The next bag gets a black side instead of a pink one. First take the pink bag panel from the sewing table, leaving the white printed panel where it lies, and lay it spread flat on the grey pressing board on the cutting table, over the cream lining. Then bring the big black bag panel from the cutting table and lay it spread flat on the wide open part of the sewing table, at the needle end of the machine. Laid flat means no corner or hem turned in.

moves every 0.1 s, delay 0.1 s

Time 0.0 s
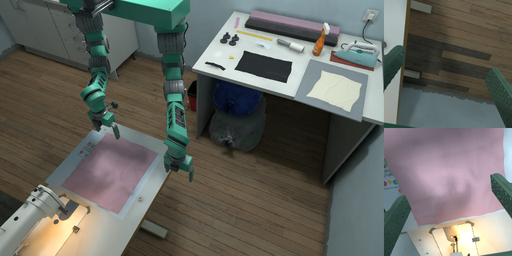C550 R400740443500600500591500459104e379704531 L489748390500600500591500459104e481704482

hold
B499497498
B496488493
B493475485
B489463478
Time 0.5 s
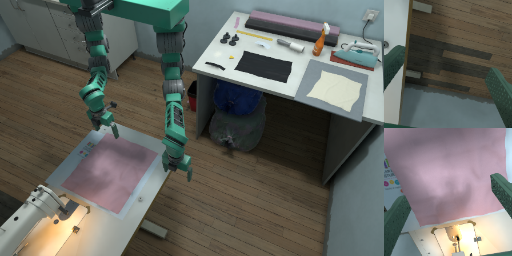C550 R396740446500600500590500457104e375704535 L483747392500600500590500457104e476704484

B486453472
B483445467
B481439464
B479436461
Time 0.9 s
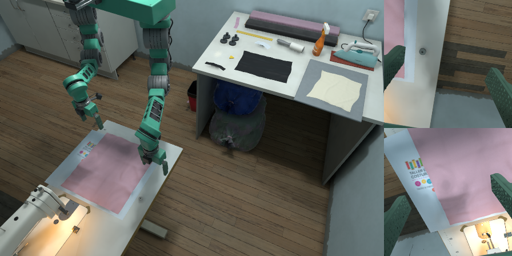C550 R370740464500600500586500449104e358704554 L452748402500600500586500449104e454704495

B479436461
B480438463
B482444467
B485451471
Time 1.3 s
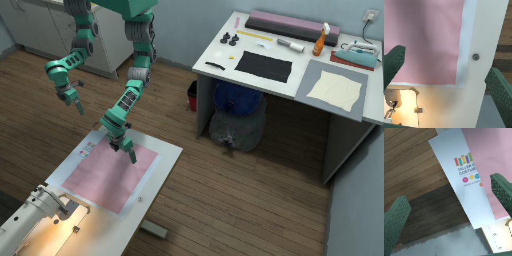C550 R342740490500600500580500440104e340704580 L417748419500600500580500440104e429704511

B488460475
B491472482
B495484490
hold
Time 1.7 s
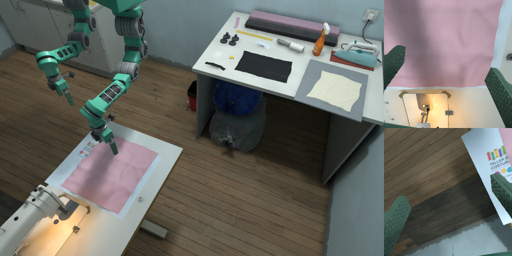C550 R329740504500600500576500436104e333704594 L400748430500600500576500435104e418704520

hold
hold
hold
hold
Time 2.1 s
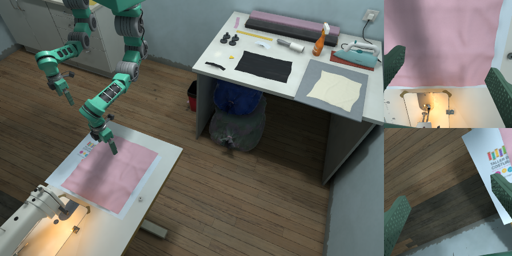C550 R330740503500600500576500436104e333704594 L401748429500600500576500436104e418704519

hold
hold
L503509499500498500500
L506520497500495500497
L509533495500492500500
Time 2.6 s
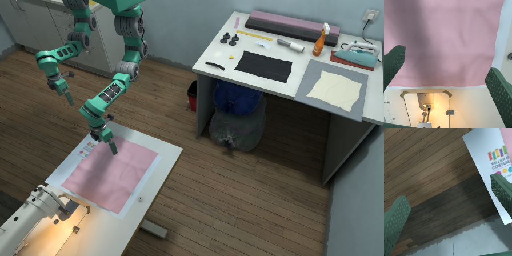C550 R329740503500600500576500436104e333704594 L401750428500600500578500437104e418706520

L511539493500491500495
L513545493500490500500
L513544493499490500500
L512545493499490500500
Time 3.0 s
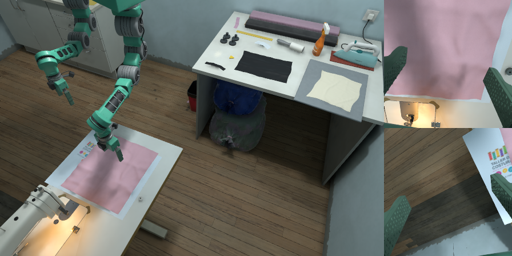C550 R329740503500600500576500436104e333704594 L406766426500600501585500448099e419712518

L511546494499491500500
L509547495499494500500
L507545496499497500497
L505537497
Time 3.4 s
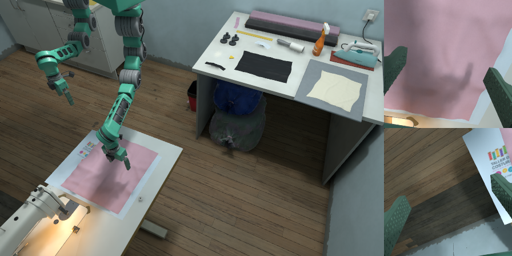C550 R329740503500600500576500436104e333704594 L410786423500600500590500457099e420717517

L503527498
L502515499
hold
hold
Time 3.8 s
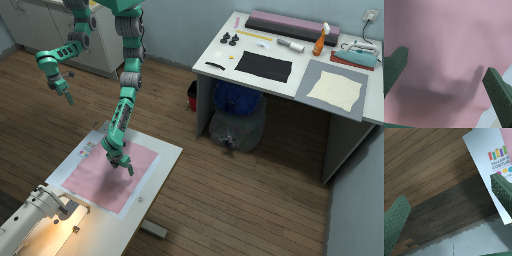C550 R329740503500600500576500436104e333704594 L411795423500600500591500458096e420719516

hold
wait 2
L499501500
L499504499
L499506499501500500500e499497495
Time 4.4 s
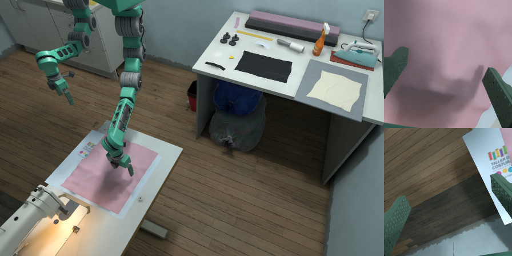C550 R329740503500600500576500436104e333704594 L411796423500600500591500457096e420719516

L499506499e500497496
L500505498e500498498
L500506500e500501499
L500506501
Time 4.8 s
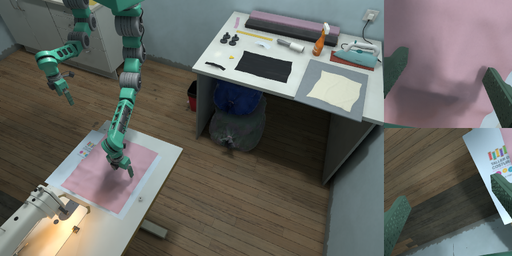C550 R329740503500600500576500436104e333704594 L411798422500600501591500458096e420718515

L500506500
L500506499
L500506500
L500505500
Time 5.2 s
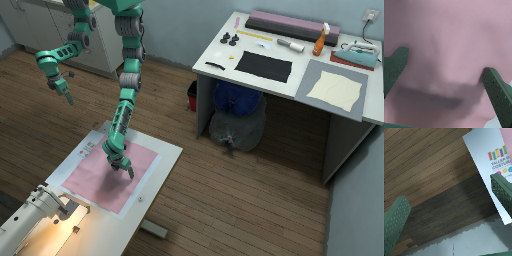C550 R329740503500600500576500436104e333704594 L411801422500600501591500457096e420719514

L500506500
L500506500
L500506500
L500506500
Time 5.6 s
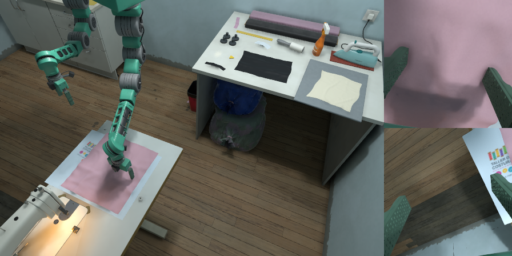C550 R329740503500600500576500436104e333704594 L411803422500600500591500458096e420719514

L500507500
L500500500
hold
hold
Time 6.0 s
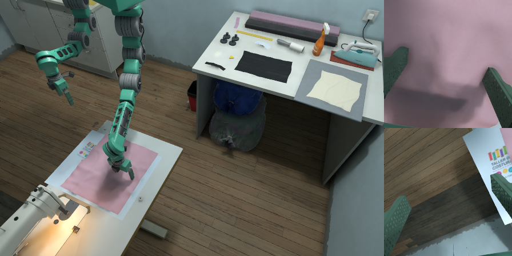C550 R329740503500600500576500436104e333704594 L411803422500600501591500458096e420719513

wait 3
L500500501500500500490
L501502501500500500490
L501504500500500500490
L500506500
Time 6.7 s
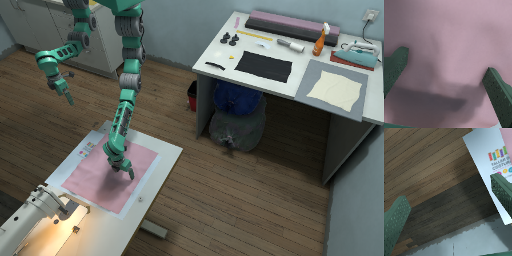C550 R329740503500600500576500436104e333704594 L411804422500600500591500458096e420719514

L500507502
L500506503500500500490
L500505503500500500490
L500506503501500500490
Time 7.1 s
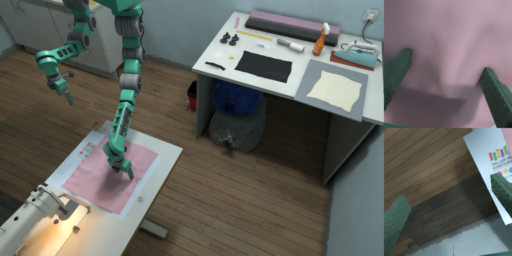C550 R329740503500600500576500436104e333704594 L411804421500600500591500458086e420719514

L500506503501500500490
hold
L500505503500500500490
L500505503500500500490
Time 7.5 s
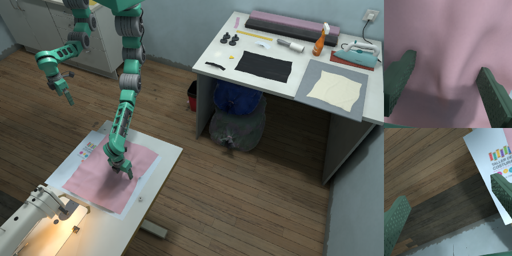C550 R330740503500600500576500436104e333704594 L411804421500600500591500457076e420719513

L500506503501500500490
L500505503501500500490
L500505503500500500490
L500505503500500500490
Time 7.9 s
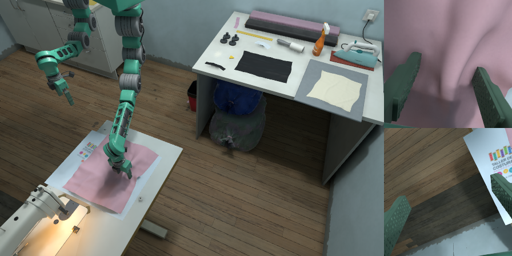C550 R330740503500600500576500436104e333704594 L411805422500600500591500457063e420719513

L500505502501500500490
L500504501501500500490
L500504502500500500490
L499504502500500500490
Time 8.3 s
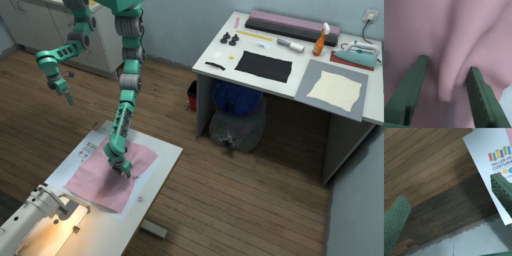C550 R330740503500600500576500436104e333704594 L411806422500600500591500457043e420719513

L499505502500500500490
L500505501500500500490
L500504502500500500490
L500505502501500500490
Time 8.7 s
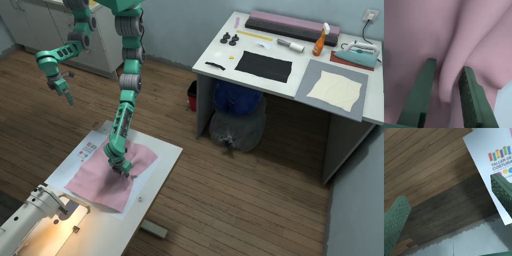C550 R330740503500600500576500436104e333704594 L411807422500600500590500457022e420719513

L500504502501500500490
L500504501500500500492
L500504502500500500494
L500505502500500500495
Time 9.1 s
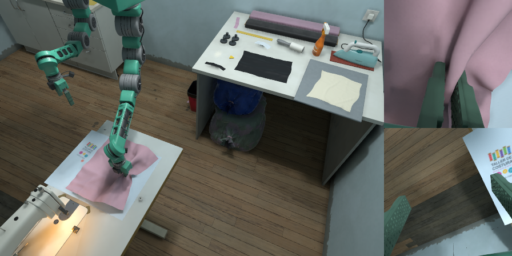C550 R330740503500600500576500436104e333704594 L411807422500600500590500457009e420719513

hold
L500506502
hold
hold
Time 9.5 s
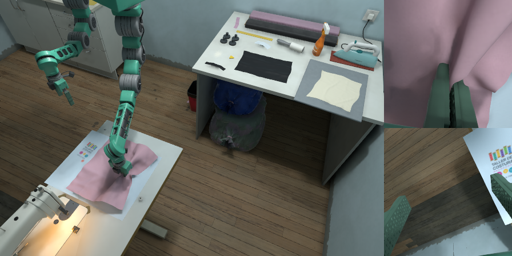C550 R330740503500600500576500436104e333704594 L411808422500600500590500457002e420719513

L500506503
hold
hold
L500506503501500500500
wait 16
L498497504
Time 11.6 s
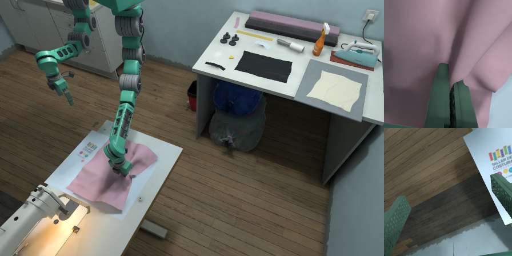C550 R330740503500600500576500436104e333704594 L411808421500600500590500457002e420719512

L495486505
L492467505
L490451504
L490444504499499501500
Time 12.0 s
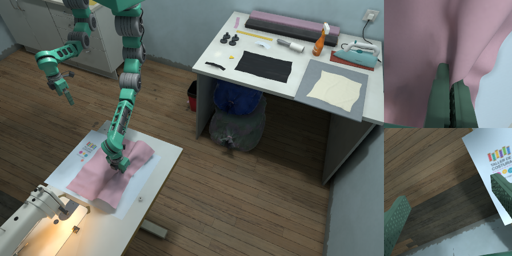C550 R329740503500600500576500436104e333704594 L408796424500600500590500457002e420719517

L491443503498499501500
L493442503497500502500
L496442502497500502500
L499441500495500503500
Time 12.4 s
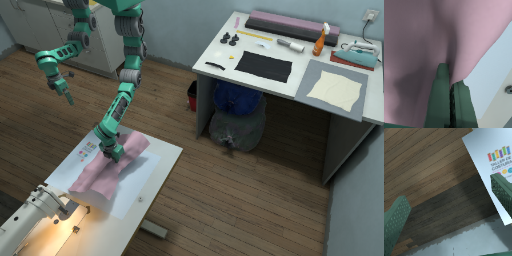C550 R329740503500600500576500436104e333704594 L405772425498600495591500458002e420716521

Re500501500 L503442499494499503500e503488507
L515447498494496502500
L529453495495492501500
L541461494496488501500
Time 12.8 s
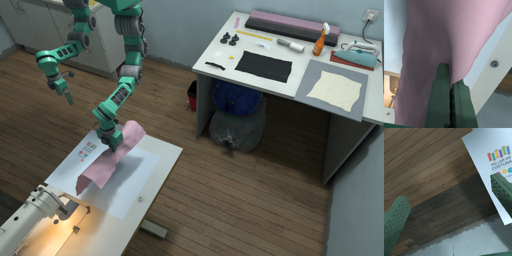C550 R329740503500600500576500436104e333704594 L411750424495599486593499463002e422712524

L548467493496487501500
L551472492496486500500
L553476492496485500500
L554478491497484500500
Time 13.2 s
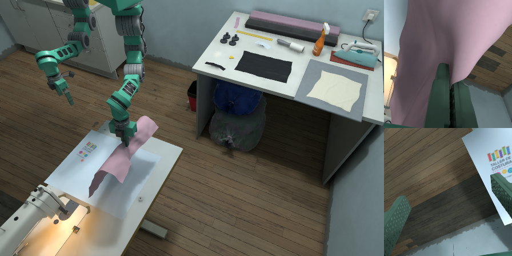C550 R329740503500600500576500436104e333704594 L432738421498598480598499483002e426710522

L555481491497485500500
L555482491497485499500
L556484492498484499500
L557483492498484499500
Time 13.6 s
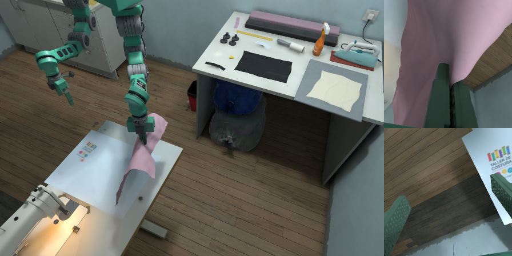C550 R329740503500600500576500436104e333705594 L455730417503597476600498505002e433707517

L557484491497484499500
L556484491497484499500
L556485491497484499500
L556484491497484499500
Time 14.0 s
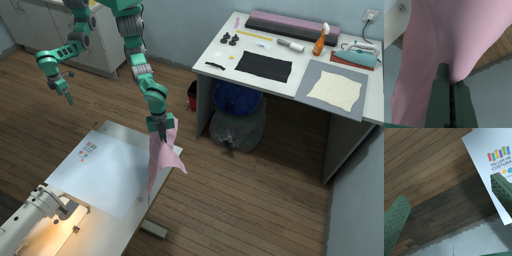C550 R329740503500600500576500436104e333705594 L478724414509596474596498528002e441702510

L556484491497484499500
L556484492497484499500
L557484491497484499500
L556484491497484499500
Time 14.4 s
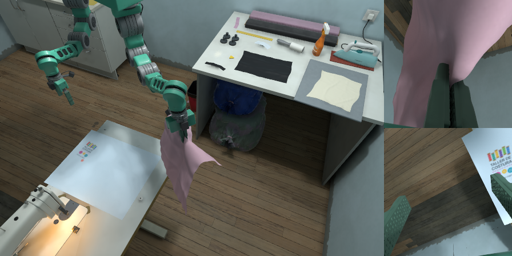C550 R329740503500600500576500436104e333705594 L502717410516595474587499549002e451695503

L554484491497485499500
L545487493497487499500
L532491495498491499500
L516496497499495499500
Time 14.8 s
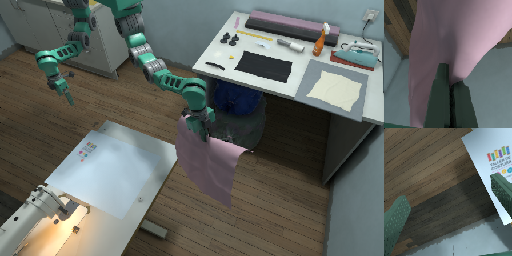C550 R330740503500600500576500436104e333705594 L521712408521594474577500564002e460687498

hold
hold
hold
L500500500
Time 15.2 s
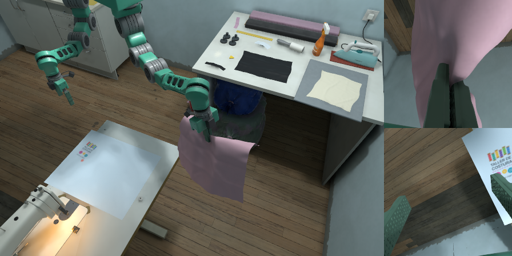C550 R329740503500600500576500436104e333704594 L522712407522594474575500566002e460686498

hold
hold
hold
B497502501
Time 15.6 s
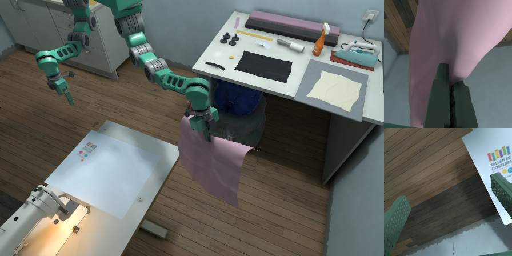C550 R329740503500600500576500436104e333704594 L522712407522594474576500566002e460686498

B492505503
B486508505
B480512507
B474515509
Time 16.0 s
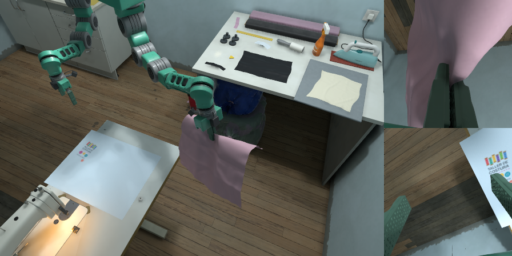C550 R336740505500600500577500437104e338704595 L529712411523594474575500566002e467686501

B468519511
B464521513
B459524514
B454527516
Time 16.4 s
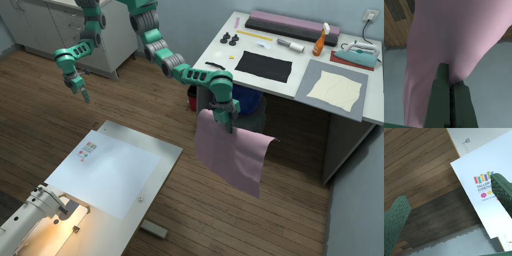C550 R355740509500600500580500439104e354704599 L552712422524594475572500569002e486686510

B450529517
B446531519
B443532520
B440534521
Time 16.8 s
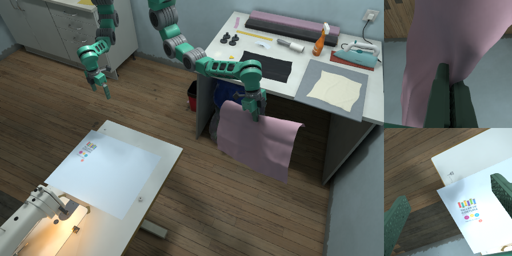C550 R383740517500600500583500444104e377704607 L584712440525594477569500573002e514686524

B438536522
B436537522
B434538523
B433538523
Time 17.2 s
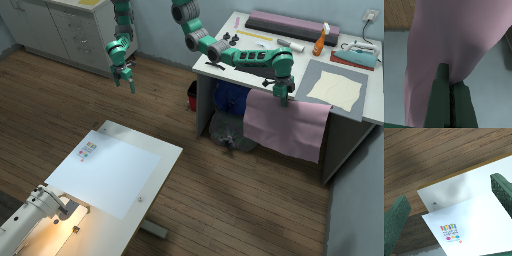C550 R417740528500600500586500449104e405704618 L622712465526594478564500577002e546686544

B433538523
B434538523
B435537523
B437536522
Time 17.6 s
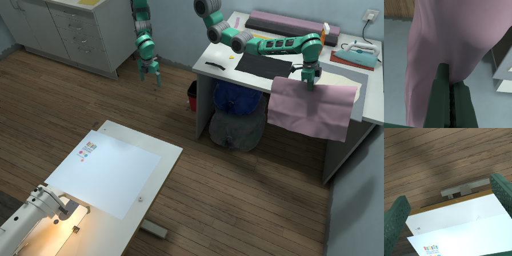C550 R451740542500600500589500455104e433704630 L660711493528594480558500581002e579686566

B438535521
B441534521
B444532520
B448530518
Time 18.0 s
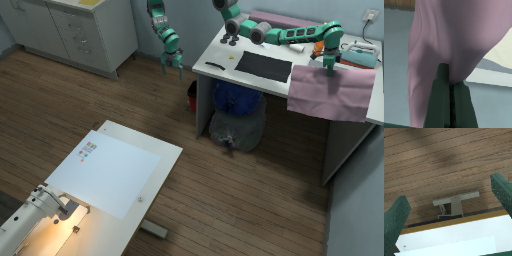C550 R481740556500600500592500461104e457704644 L693712520529594482553500585002e607686589

B452528516
B457525515
B461523514
B465520513
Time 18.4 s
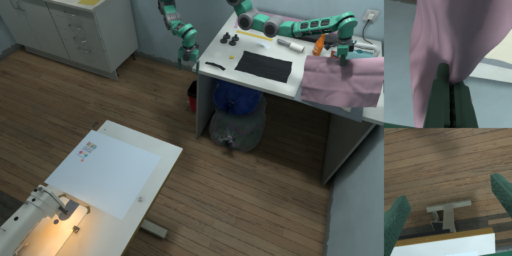C550 R502740569500600500594500465104e475704655 L716712542530594483550500587002e627686607

B471517510
B477514508
B483510506
B488507504
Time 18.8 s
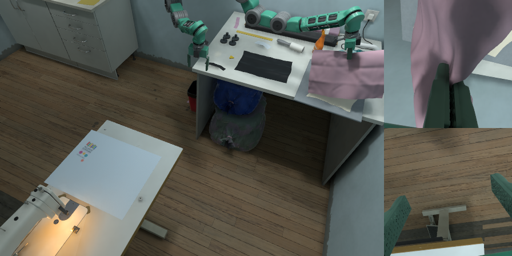C550 R514740576500600500594500467104e485704661 L728711555530594484547500588002e638686617

hold
hold
hold
hold
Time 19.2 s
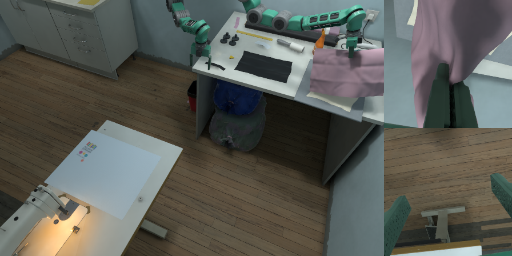C550 R515740576500600500595500467104e486704662 L729712556530594484547500588002e639686618

hold
hold
hold
hold
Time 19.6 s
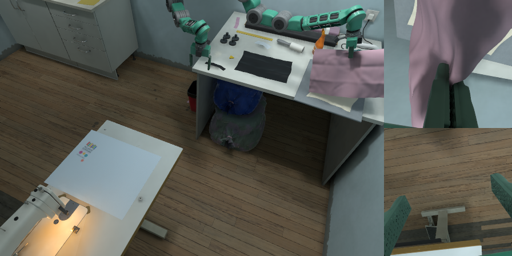C550 R515740577500600500595500467104e486704662 L729712556530594484547500588002e639686618

hold
hold
hold
hold
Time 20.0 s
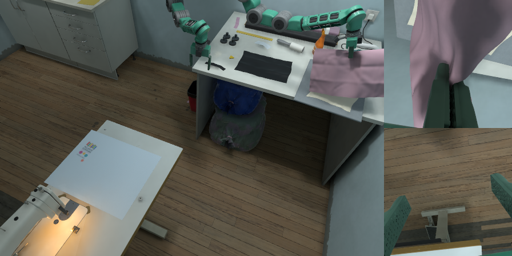C550 R515740577500600500595500467104e486704662 L729712556530594484547500588002e639686618

hold
hold
hold
hold
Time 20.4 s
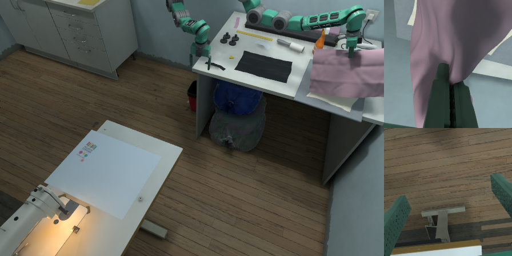C550 R515740577500600500595500467104e486704662 L729712556530594484547500588002e639686618

hold
hold
L502509504
L505519509
L508532516
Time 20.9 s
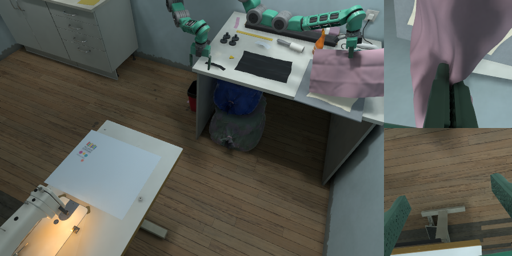C550 R515740577500600500595500467104e486704662 L730714557530594484547500588002e639689619

L511537519
L513540523
L514537525
L514535527
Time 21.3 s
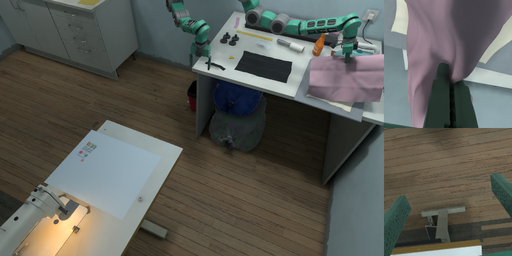C550 R515740577500600500595500467104e486704662 L735729565530594484547500588002e639696625

L515532528
L516531529
L516530529
L515531529
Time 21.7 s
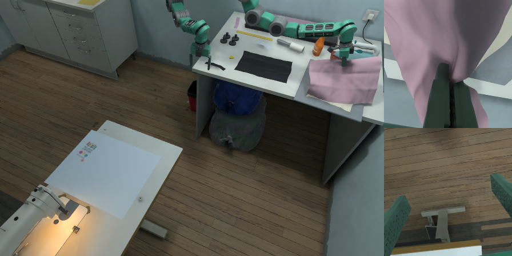C550 R515740577500600500595500467104e486704662 L741742577530594484547500588002e640701630

L515531528
L515531528
L515530528
L514530526
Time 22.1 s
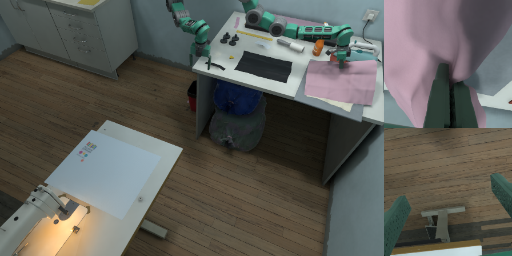C550 R515740577500600500595500467104e486704662 L747755589530594484547500588002e641704635

L511530520
L504527507
L497522494
L492521486
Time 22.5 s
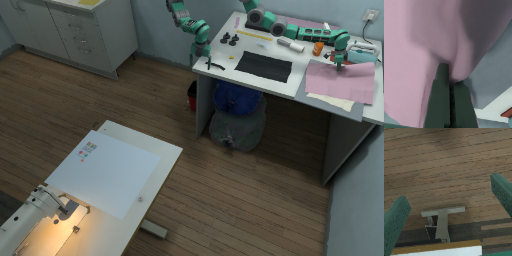C550 R515740577500600500595500467104e486704662 L751767595530594484547500588002e642705637

L491520484
L492516487
L495511490
L497507495
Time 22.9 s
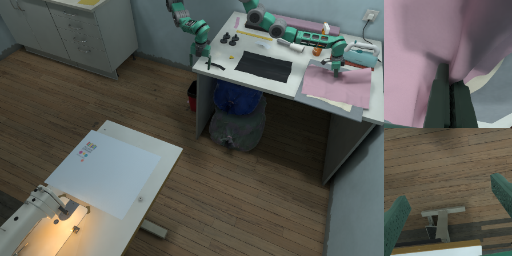C550 R515740577500600500595500467104e486704662 L748774589530594484547500588002e641707635

hold
hold
hold
hold
L500502499
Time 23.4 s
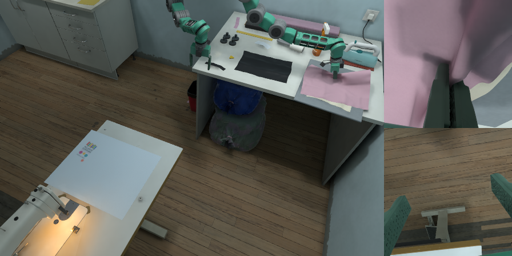C550 R515740577500600500595500467104e486704662 L747776588530594484547500588002e641707634

L499504498
L498506497
L498506498
L499506499
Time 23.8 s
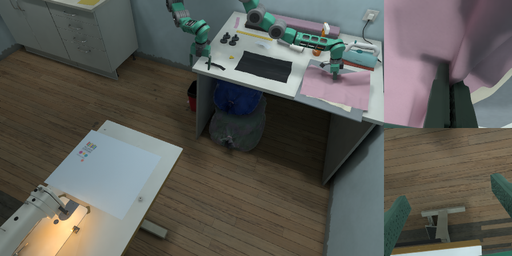C550 R515740577500600500595500467104e486704662 L747777587530594484547500588002e641707634

L500506500
L500507500
L500507500
L499509500
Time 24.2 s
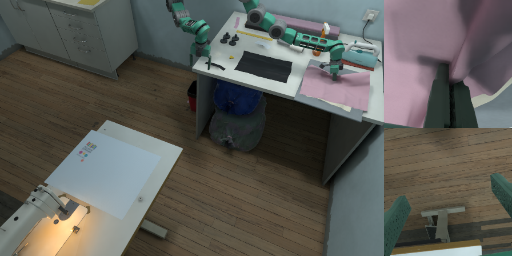C550 R515740577500600500595500467104e486704662 L747779587530594484547500588002e641707634

L499500500
L498500501
hold
hold
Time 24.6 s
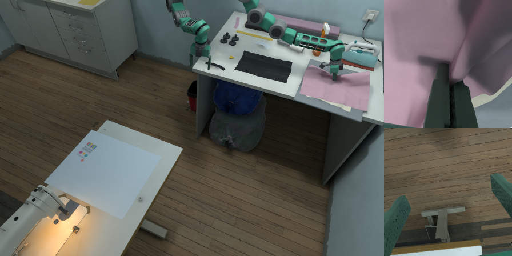C550 R515740577500600500595500467104e486705662 L747778587530594484547500588002e641707634

hold
hold
L499501500500501500513
L499500500
L499500500500500500500
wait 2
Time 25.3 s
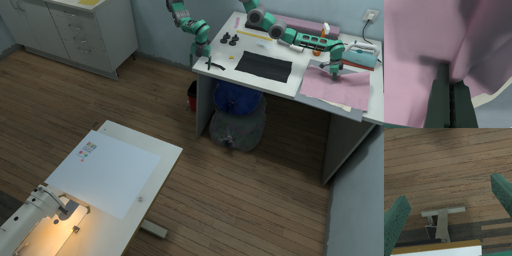C550 R515740577500600500595500467104e486704662 L747778587530594484548500588003e641707634

hold
hold
hold
L500502501500500500515
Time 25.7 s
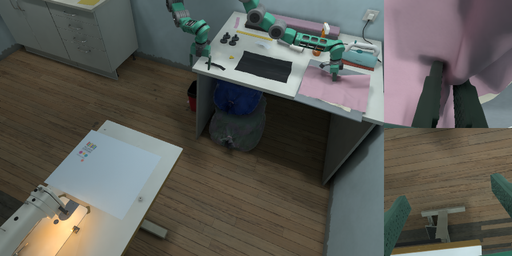C550 R515740577500600500595500467104e486704662 L747778587530594484548500588015e641707634

L500503501
hold
L499505501
L498506501500500501515
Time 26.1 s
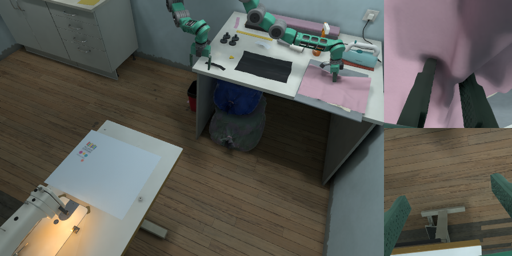C550 R516740577500600500595500467104e486704662 L747777587531594484548500588029e641707634

L498505501
L497505501500500500526
hold
L496507502500500501524
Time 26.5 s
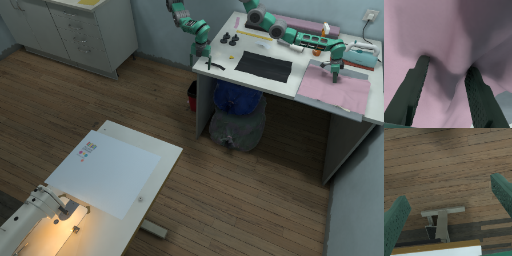C550 R516740577500600500595500467104e486704662 L747776587531594483548500588053e641708634

L496508502
L495508501501500501523
L495508503
L494508503500500501527
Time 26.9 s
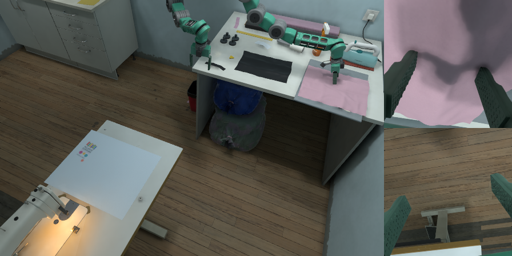C550 R516740577500600500595500467104e486704662 L748775587532593484547500588080e640708634

L493508500
L493508500
L495509503501500502500
L495508503
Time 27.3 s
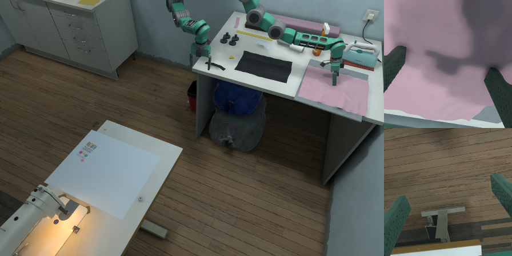C550 R516740576500600500594500467104e486705662 L747774587532593483547500588102e640708634

L495507503
hold
L495507503
hold
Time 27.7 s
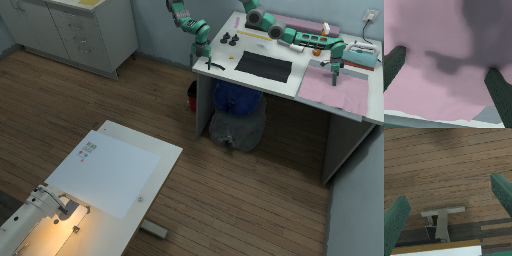C550 R516740577500600500595500467104e486704662 L747774587531594483548500588102e640708634

hold
hold
L496497503
L496485503
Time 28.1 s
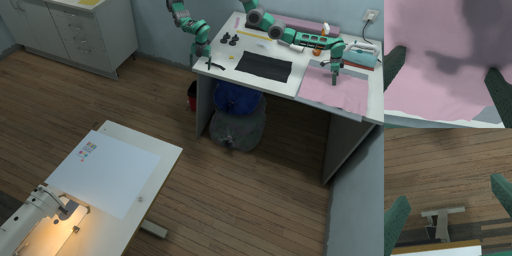C550 R516740577500600500595500467104e486704662 L746774587531594483548500588103e639708635

L497468501501500501500
L496456499501500502497
L483459501502499505500
L467467504504497508493
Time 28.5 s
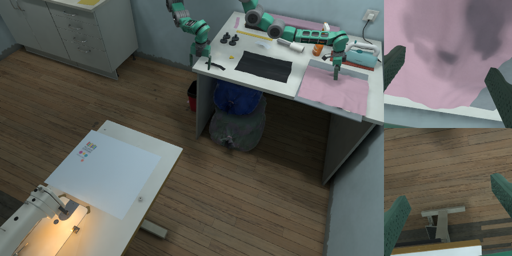C550 R516740577500600500595500467104e486704662 L743759588528595485547500588103e638707635

L456477505505496509500
L451482504505496510493
L450487504505497511500
L449488505505497511496
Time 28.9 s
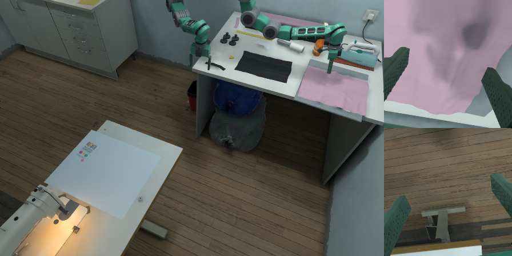C550 R515740577500600500595500467104e486704662 L724751590516598492542500591094e631709635

L448489505505496511500
L449490505505496511500
L459492504504497510500
L471493502503498507500
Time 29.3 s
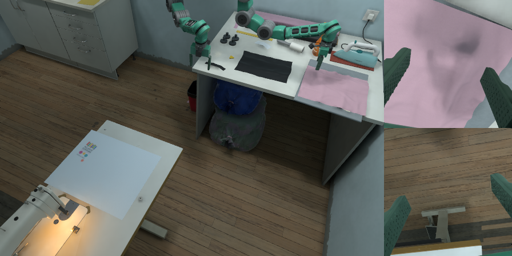C550 R515740577500600500595500467104e486704662 L704747592503600499538500593090e623710637

L484496501502499504500
hold
hold
hold
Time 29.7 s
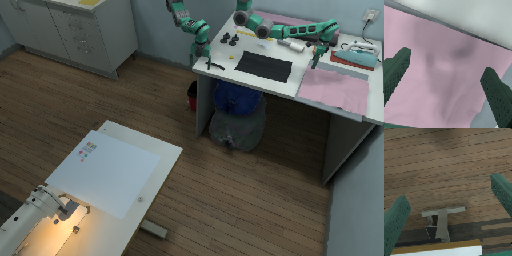C550 R515740577500600500595500467104e486704662 L700746592499600500537500593090e621710637

hold
B499494500
B496484499
B493471498
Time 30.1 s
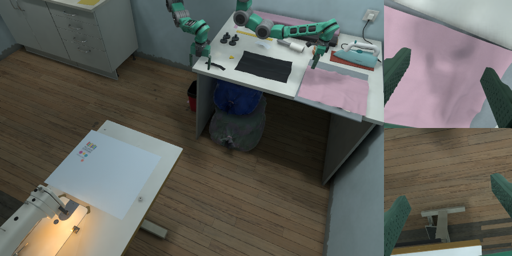C550 R514740578500600500594500467104e484704664 L698745593499600500537500593090e619709638

B491460497
B489450496
B488442495
B486437495
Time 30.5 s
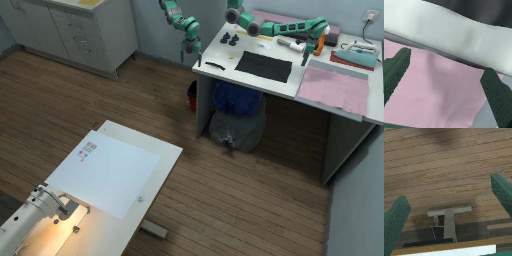C550 R495740589500600500594500466104e466704675 L680745602499600500538500593090e602709648

B485435495
B485433495
B486435495
B487438496
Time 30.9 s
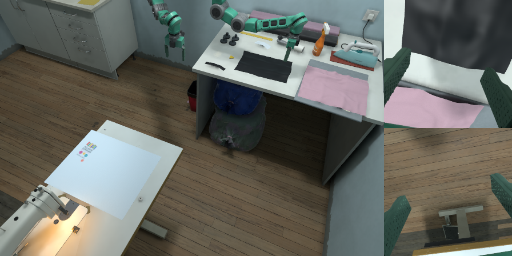C550 R470740604500600500594500465104e442704690 L654746615499600500539500592090e577709662

B488445496
B489453497
B491463497
B494474498
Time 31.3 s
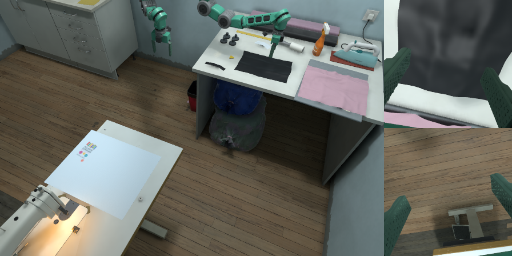C550 R451740616500600500593500464104e425705702 L636746625499600501540500592090e559709672

B497486499
hold
hold
hold
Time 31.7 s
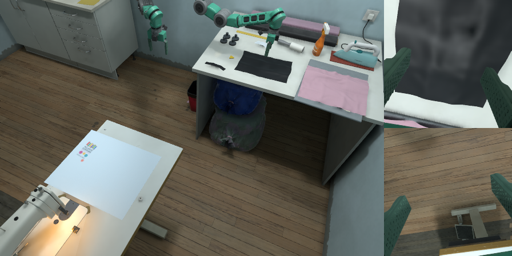C550 R448740618500600500593500464104e422705704 L633746626499600500540500592090e556709674

hold
hold
hold
hold
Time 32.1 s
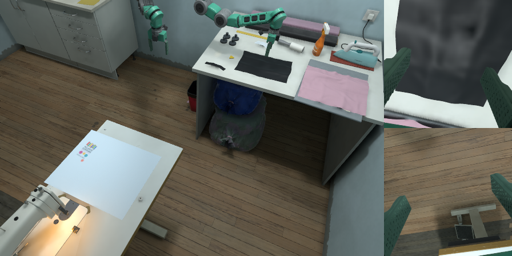C550 R448740618500600500593500464104e422704704 L633746626499600500540500592090e556709674

L500509499
L499519499
L498530498
L499537498499500499500
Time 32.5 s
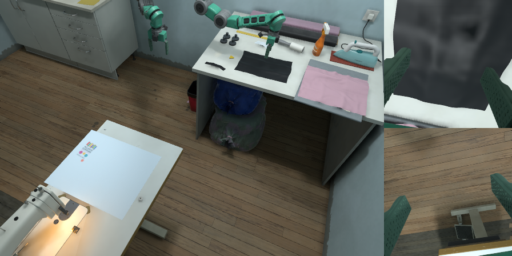C550 R448740618500600500593500464104e422704704 L633753626499600501540500591090e556713674

L499542498
L500540499
L500533499
L500524499
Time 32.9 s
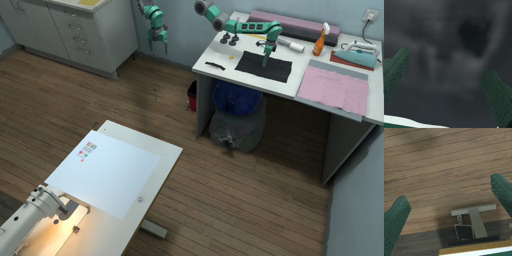C550 R448740618500600500593500464104e422704704 L633769625500600500540500592090e554718675

L500513500
hold
hold
hold
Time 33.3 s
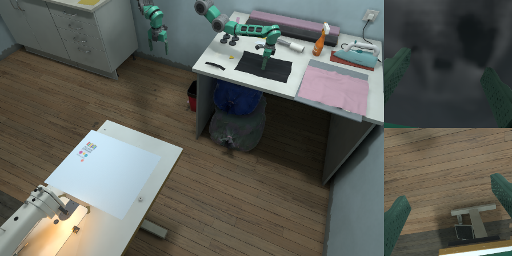C550 R448740618500600500593500464104e422704704 L633772625500600500540500592090e553719676

hold
L500502500500501500500
L500505500
L499506500
L500506499
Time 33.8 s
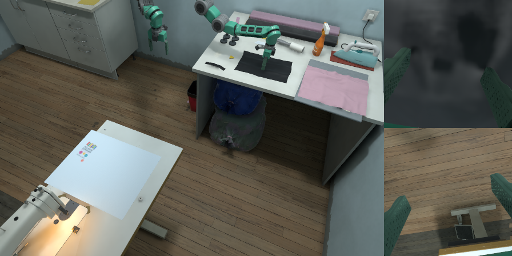C550 R448740618500600500593500464104e422704704 L632774626500600500541500591090e553720676

L500506499
L500506500
L500506500
L500506500
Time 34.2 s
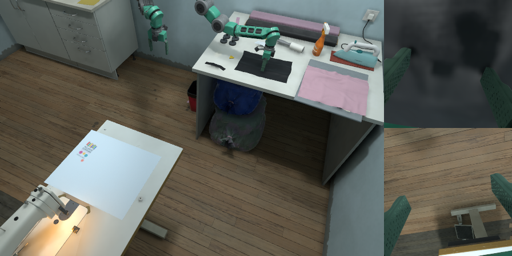C550 R448740618500600500593500464104e422704704 L632776625500600500541500591090e553720676

L500506500
L500505500
L500506500
L501506500
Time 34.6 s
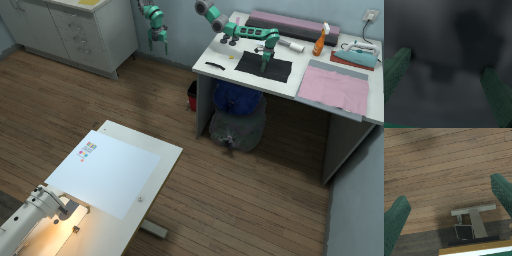C550 R448740618500600500593500464104e422704704 L632779625500600500541500591090e553721676

L500506500500500500497
L499500500
hold
L499500501500500500496
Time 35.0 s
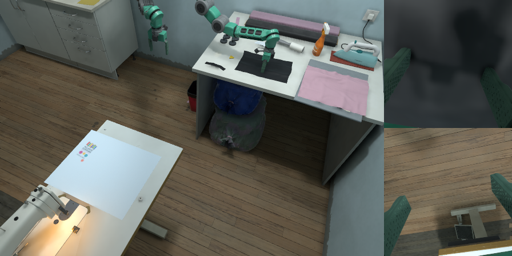C550 R448740618500600500593500464104e422705704 L633779625500600500541500591090e553721676

L500500500500500500509
hold
hold
L500500500500500500490
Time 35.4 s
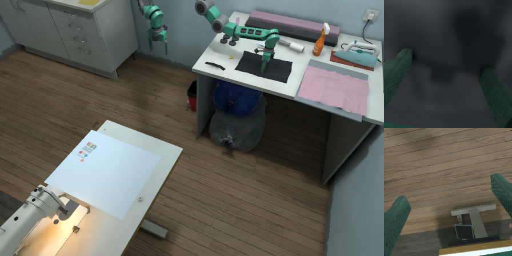C550 R448740618500600500593500464104e422704704 L633779625500600500541500591089e553721676

L500502500500500500490
L500505500500500500490
L500506500500500500490
L499507501500500500490
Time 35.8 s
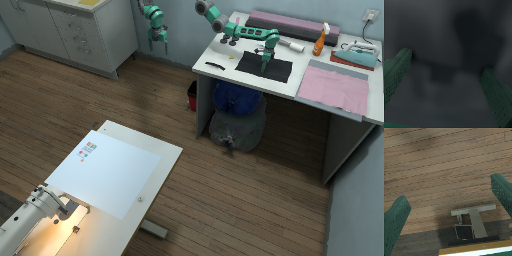C550 R448740618500600500593500464104e422704704 L633779625500600500541500591081e553721676

L498506502500500500490
L498506502500500501490
L498506501500500501490
L498505501500500500490
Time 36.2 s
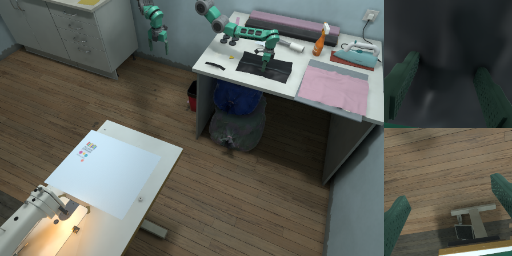C550 R448740618500600500593500464104e422705704 L633780625500600500541500591065e553721676

L498505500500500500490
L498505501500500500490
L499505501500500500490
L499505501500500500490
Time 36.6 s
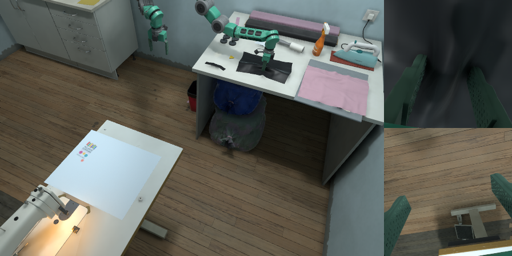C550 R448740618500600500593500464104e422704704 L633781625501600500541500591045e553721676

L499505501500500501490
L499505501500500501490
L498505501500500500490
L498505500500500500490
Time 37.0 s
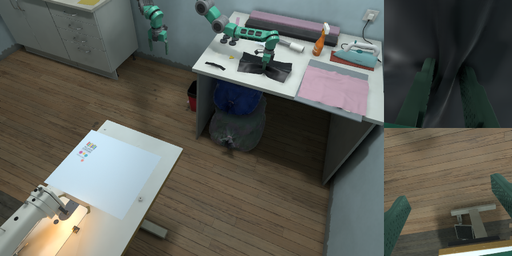C550 R448740618500600500593500464104e422704704 L633782625500600500541500591027e553721676

L498505500500500500490
L499505500500500500490
L498505501500500500491
L498505501501500501494
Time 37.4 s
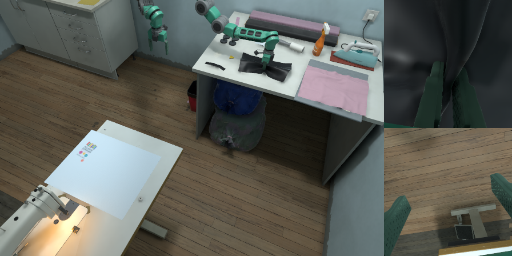C550 R448740618500600500593500464104e422704704 L633783625501600500541500591008e553722676

L499505501
L498506500
L498506501
hold
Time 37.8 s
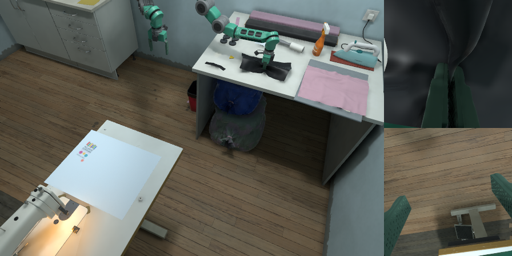C550 R448740618500600500593500464104e422704704 L633783625500600500541500591004e553721675

L498506501500500500495
L498507501
hold
L497507502
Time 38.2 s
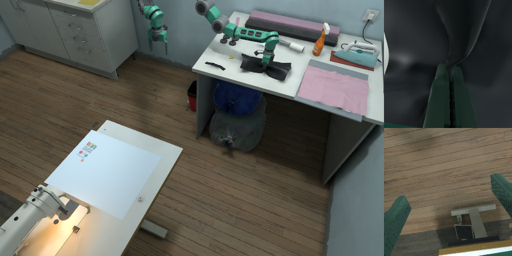C550 R448740618500600500593500464104e422704704 L633783625501600500541500591002e553722676

hold
hold
hold
L498498504
L499487506
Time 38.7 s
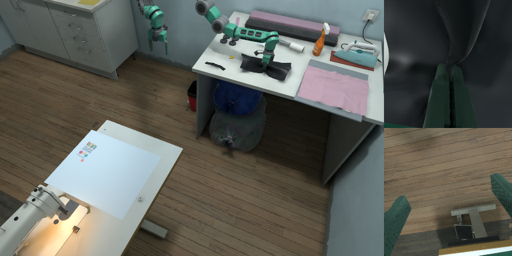C550 R448740618500600500593500464104e422705704 L633783625500600500541500591002e553722676

L502467507500500501500
L504451507
L504443505
L500444501501501501500
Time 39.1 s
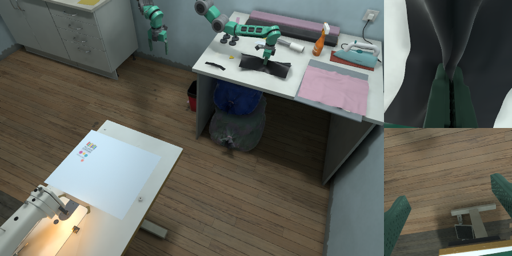C550 R448740618500600500593500464104e422704704 L634768628500600500541500591002e554718676

L495449490501506501500
L491455478500512500500
L486467469500516500500
L484480466500518501500
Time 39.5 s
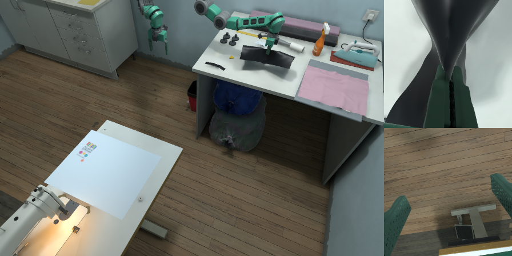C550 R448740618500600500593500464104e422704704 L632748622500600500551500586002e556711672

L483489465500519501500
L484491464500520500500
L483493464500520500500
L483494464500519500500
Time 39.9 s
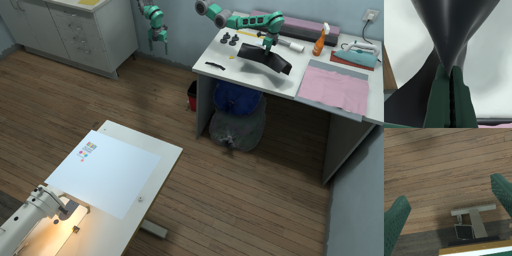C550 R448740618500600500593500464104e422704704 L625743608499600501572500569002e556707665

L484494464499520500500e499489483
Re500500500 L484494465499519500500e499488484
L487495471499516500500
L490498479500511500500
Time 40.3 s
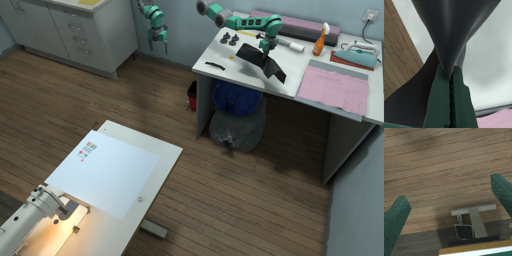C550 R448740618500600500593500464104e422704704 L618741593499600501588500547002e556703659

L495498490500506500500
hold
hold
hold
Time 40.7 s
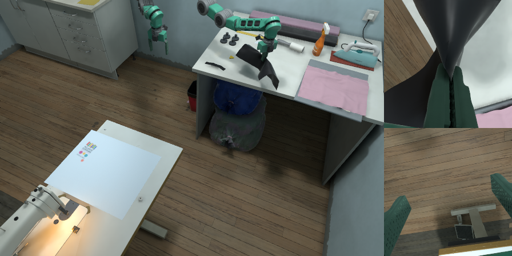C550 R448740618500600500593500464104e422704704 L616740589499600501592500540002e556702657

hold
hold
B502500498
B508502492
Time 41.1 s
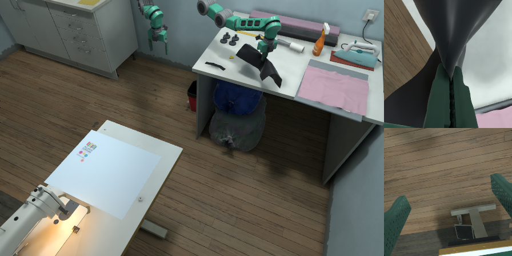C550 R448740618500600500593500464104e422704704 L616740589499600501592500540002e556702657

B516504483
B526505473
B535506464
B543508456
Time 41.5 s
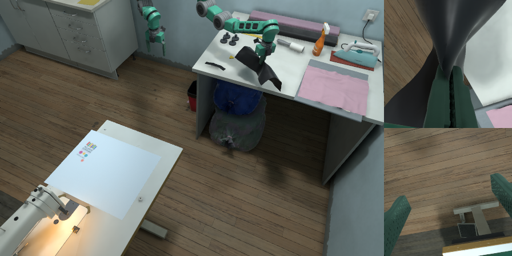C550 R441740612500600500591500459104e419705698 L607740574499600501594500535002e549702641

L499500498 B550509448
B556510442
B562510435
B565510432
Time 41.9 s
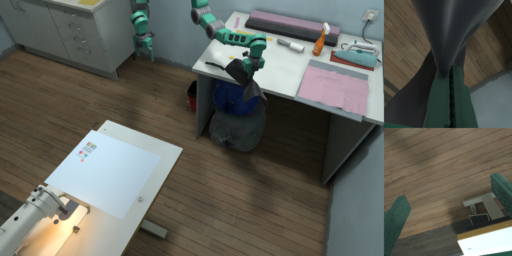C550 R420740595500600500583500445104e411705683 L578740532500600501598500520002e530702606

B568511429
B571511427
B573511424
B572511425
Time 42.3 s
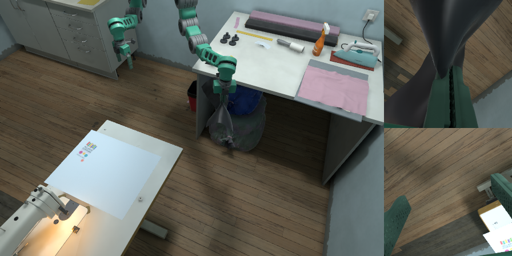C550 R389740579500600500570500429104e398705667 L530740484500600501600500499002e498702566

B571511426
B568511429
B563510435
B559510439
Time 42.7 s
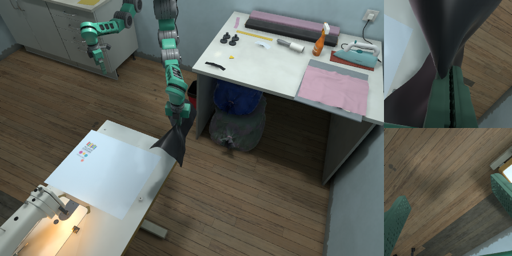C550 R354740570500600500554500416104e382705654 L472740447500600501598500478002e459702535

B553509444
B546508451
B538507460
B531506468
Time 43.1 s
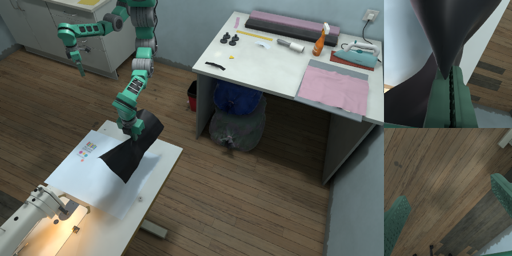C550 R327740568500600500540500408104e369705647 L426740429500600501593500463002e428702518

B521504478
B512503487
hold
hold
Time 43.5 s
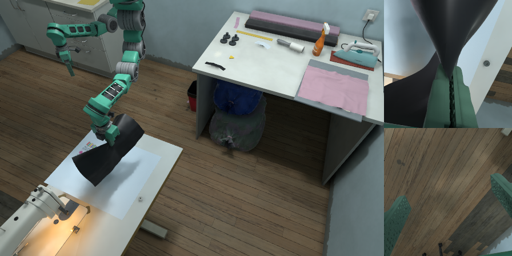C550 R317740569500600500535500406104e365704646 L407740424500600501591500458002e419702514

hold
hold
hold
hold
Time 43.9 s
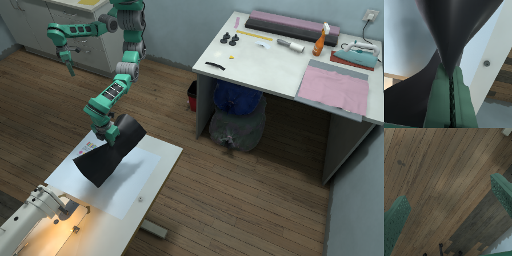C550 R318740569500600500535500406104e366704646 L408740424500600501591500458002e419702514

hold
hold
hold
hold
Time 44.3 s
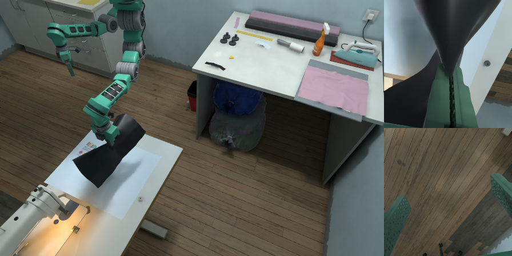C550 R318740569500600500535500406104e365704646 L408740424500600501591500458002e419702514

L496508502
L492518503
L486530506
L483537507
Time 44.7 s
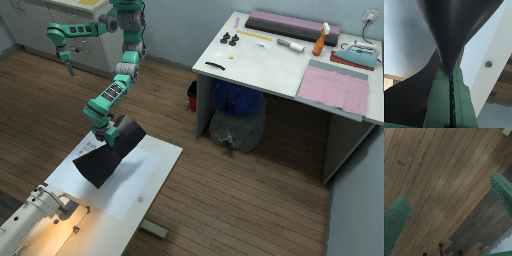C550 R318740569500600500535500406104e365704646 L406745425500600501591500458002e418705516

L481541508
L481542508
L481540508
L481541508499500500500
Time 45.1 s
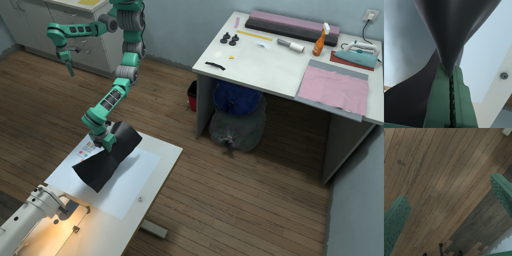C550 R318740569500600500535500406104e365704646 L398762428500600501591500458002e416713520

L480541509
L479540510
L477535510
L474530511
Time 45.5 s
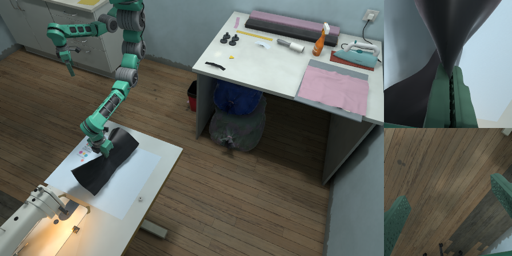C550 R318740569500600500535500406104e365704646 L390779432501600501591500458002e413718523

L472526512
L472526513
L480526510
L489525505
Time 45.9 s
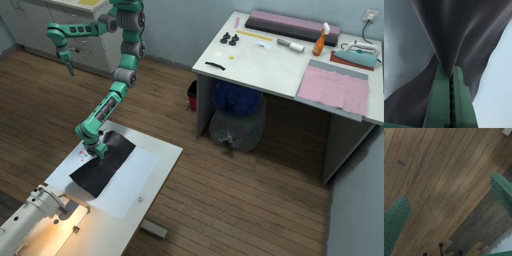C550 R318740569500600500535500406104e365704646 L379790437501600501591500458002e410720525

L501521499
L508517496
L512516495
L513517495
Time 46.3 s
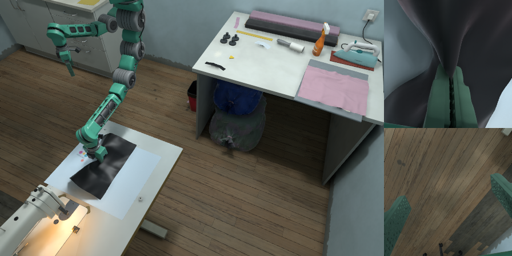C550 R318740569500600500535500406104e365704646 L379799436500600501591500458002e411720524

L513517495
L512516495
L509512495
L507509496
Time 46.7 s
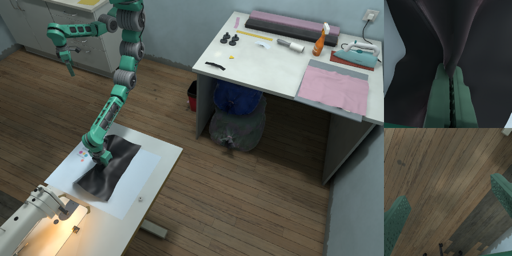C550 R318740569500600500535500406104e365705646 L384805434500600501591500458002e412720522

hold
L501502500
hold
hold
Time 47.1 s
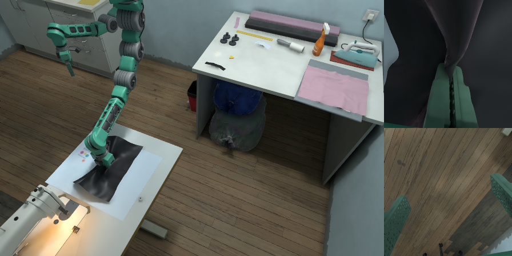C550 R318740569500600500535500406104e365704646 L385807434500600500591500458002e412720521

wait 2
L501498500500500500514
L501497500500500500528
L500496500
L500497500500500500540
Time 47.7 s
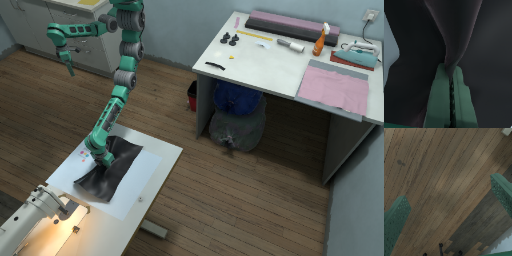C550 R318740569500600500535500406104e365704646 L386806434500600500591500458002e412720521

L500497500500500500540
L500497500500500500540
L500497500500500500539
L500497500500501500540
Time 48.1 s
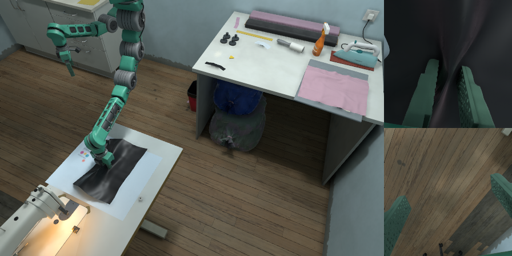C550 R318740569500600500535500406104e365704646 L386805434500600500591500458033e412720522

L500497500500501500536
L500496500500500500529
L500491500
L500485500500500500520
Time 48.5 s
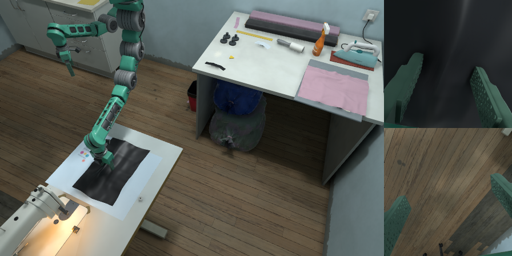C550 R318740569500600500535500406104e365704646 L386803434500600500591500458068e412720522

L500471500
L500458502500500500509
L503450506
L506452512501500500508
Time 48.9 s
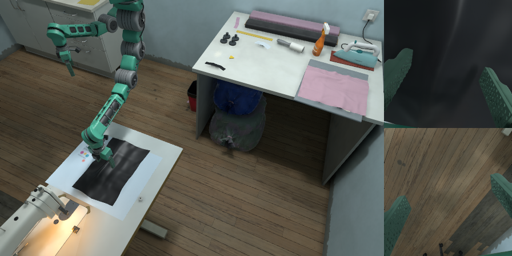C550 R318740569500600500535500406104e365704646 L386790434500600499591500458091e413720526

L509453518
L510455522501500500506
L511457524
L511458525501500500503
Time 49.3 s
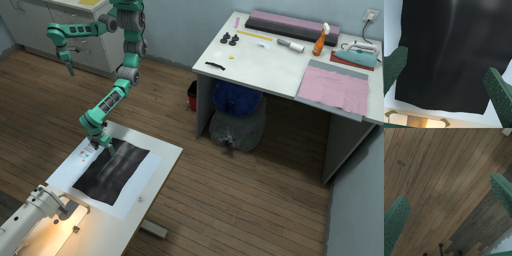C550 R318740569500600500535500406104e365704646 L389770442500600499590500457101e416721533

L510465520
L507475515
Re500501500 L504487508e502492505
hold
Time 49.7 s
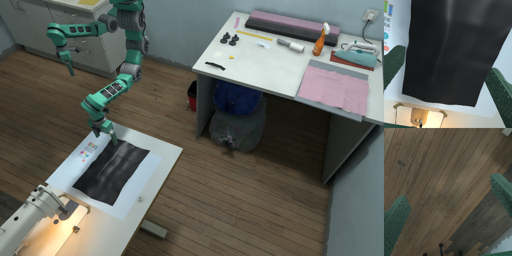C550 R318740569500600500535500406104e365705646 L393757449499600500590500457104e417719538

hold
hold
hold
hold
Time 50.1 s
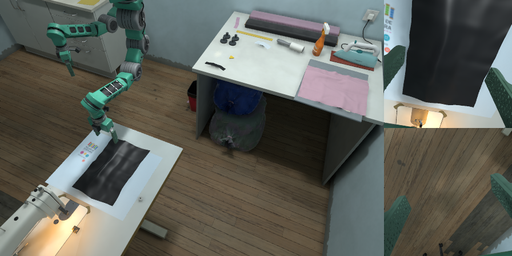C550 R318740569500600500535500406104e365705646 L393757449500600500590500457104e417718537

hold
hold
hold
hold
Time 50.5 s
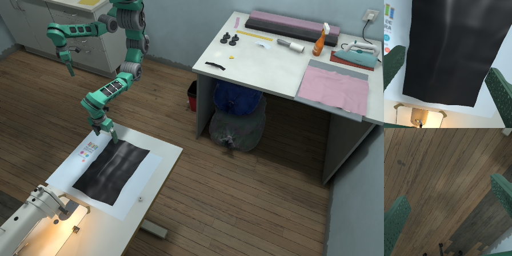C550 R318740569500600500535500406104e365705646 L393757449500600500590500457104e417718537

hold
hold
hold
hold
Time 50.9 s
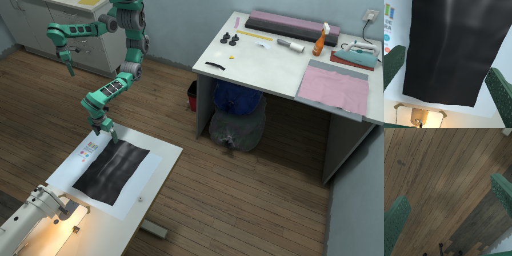C550 R318740569500600500535500406104e365705646 L393757449500600500590500457104e417718537

done
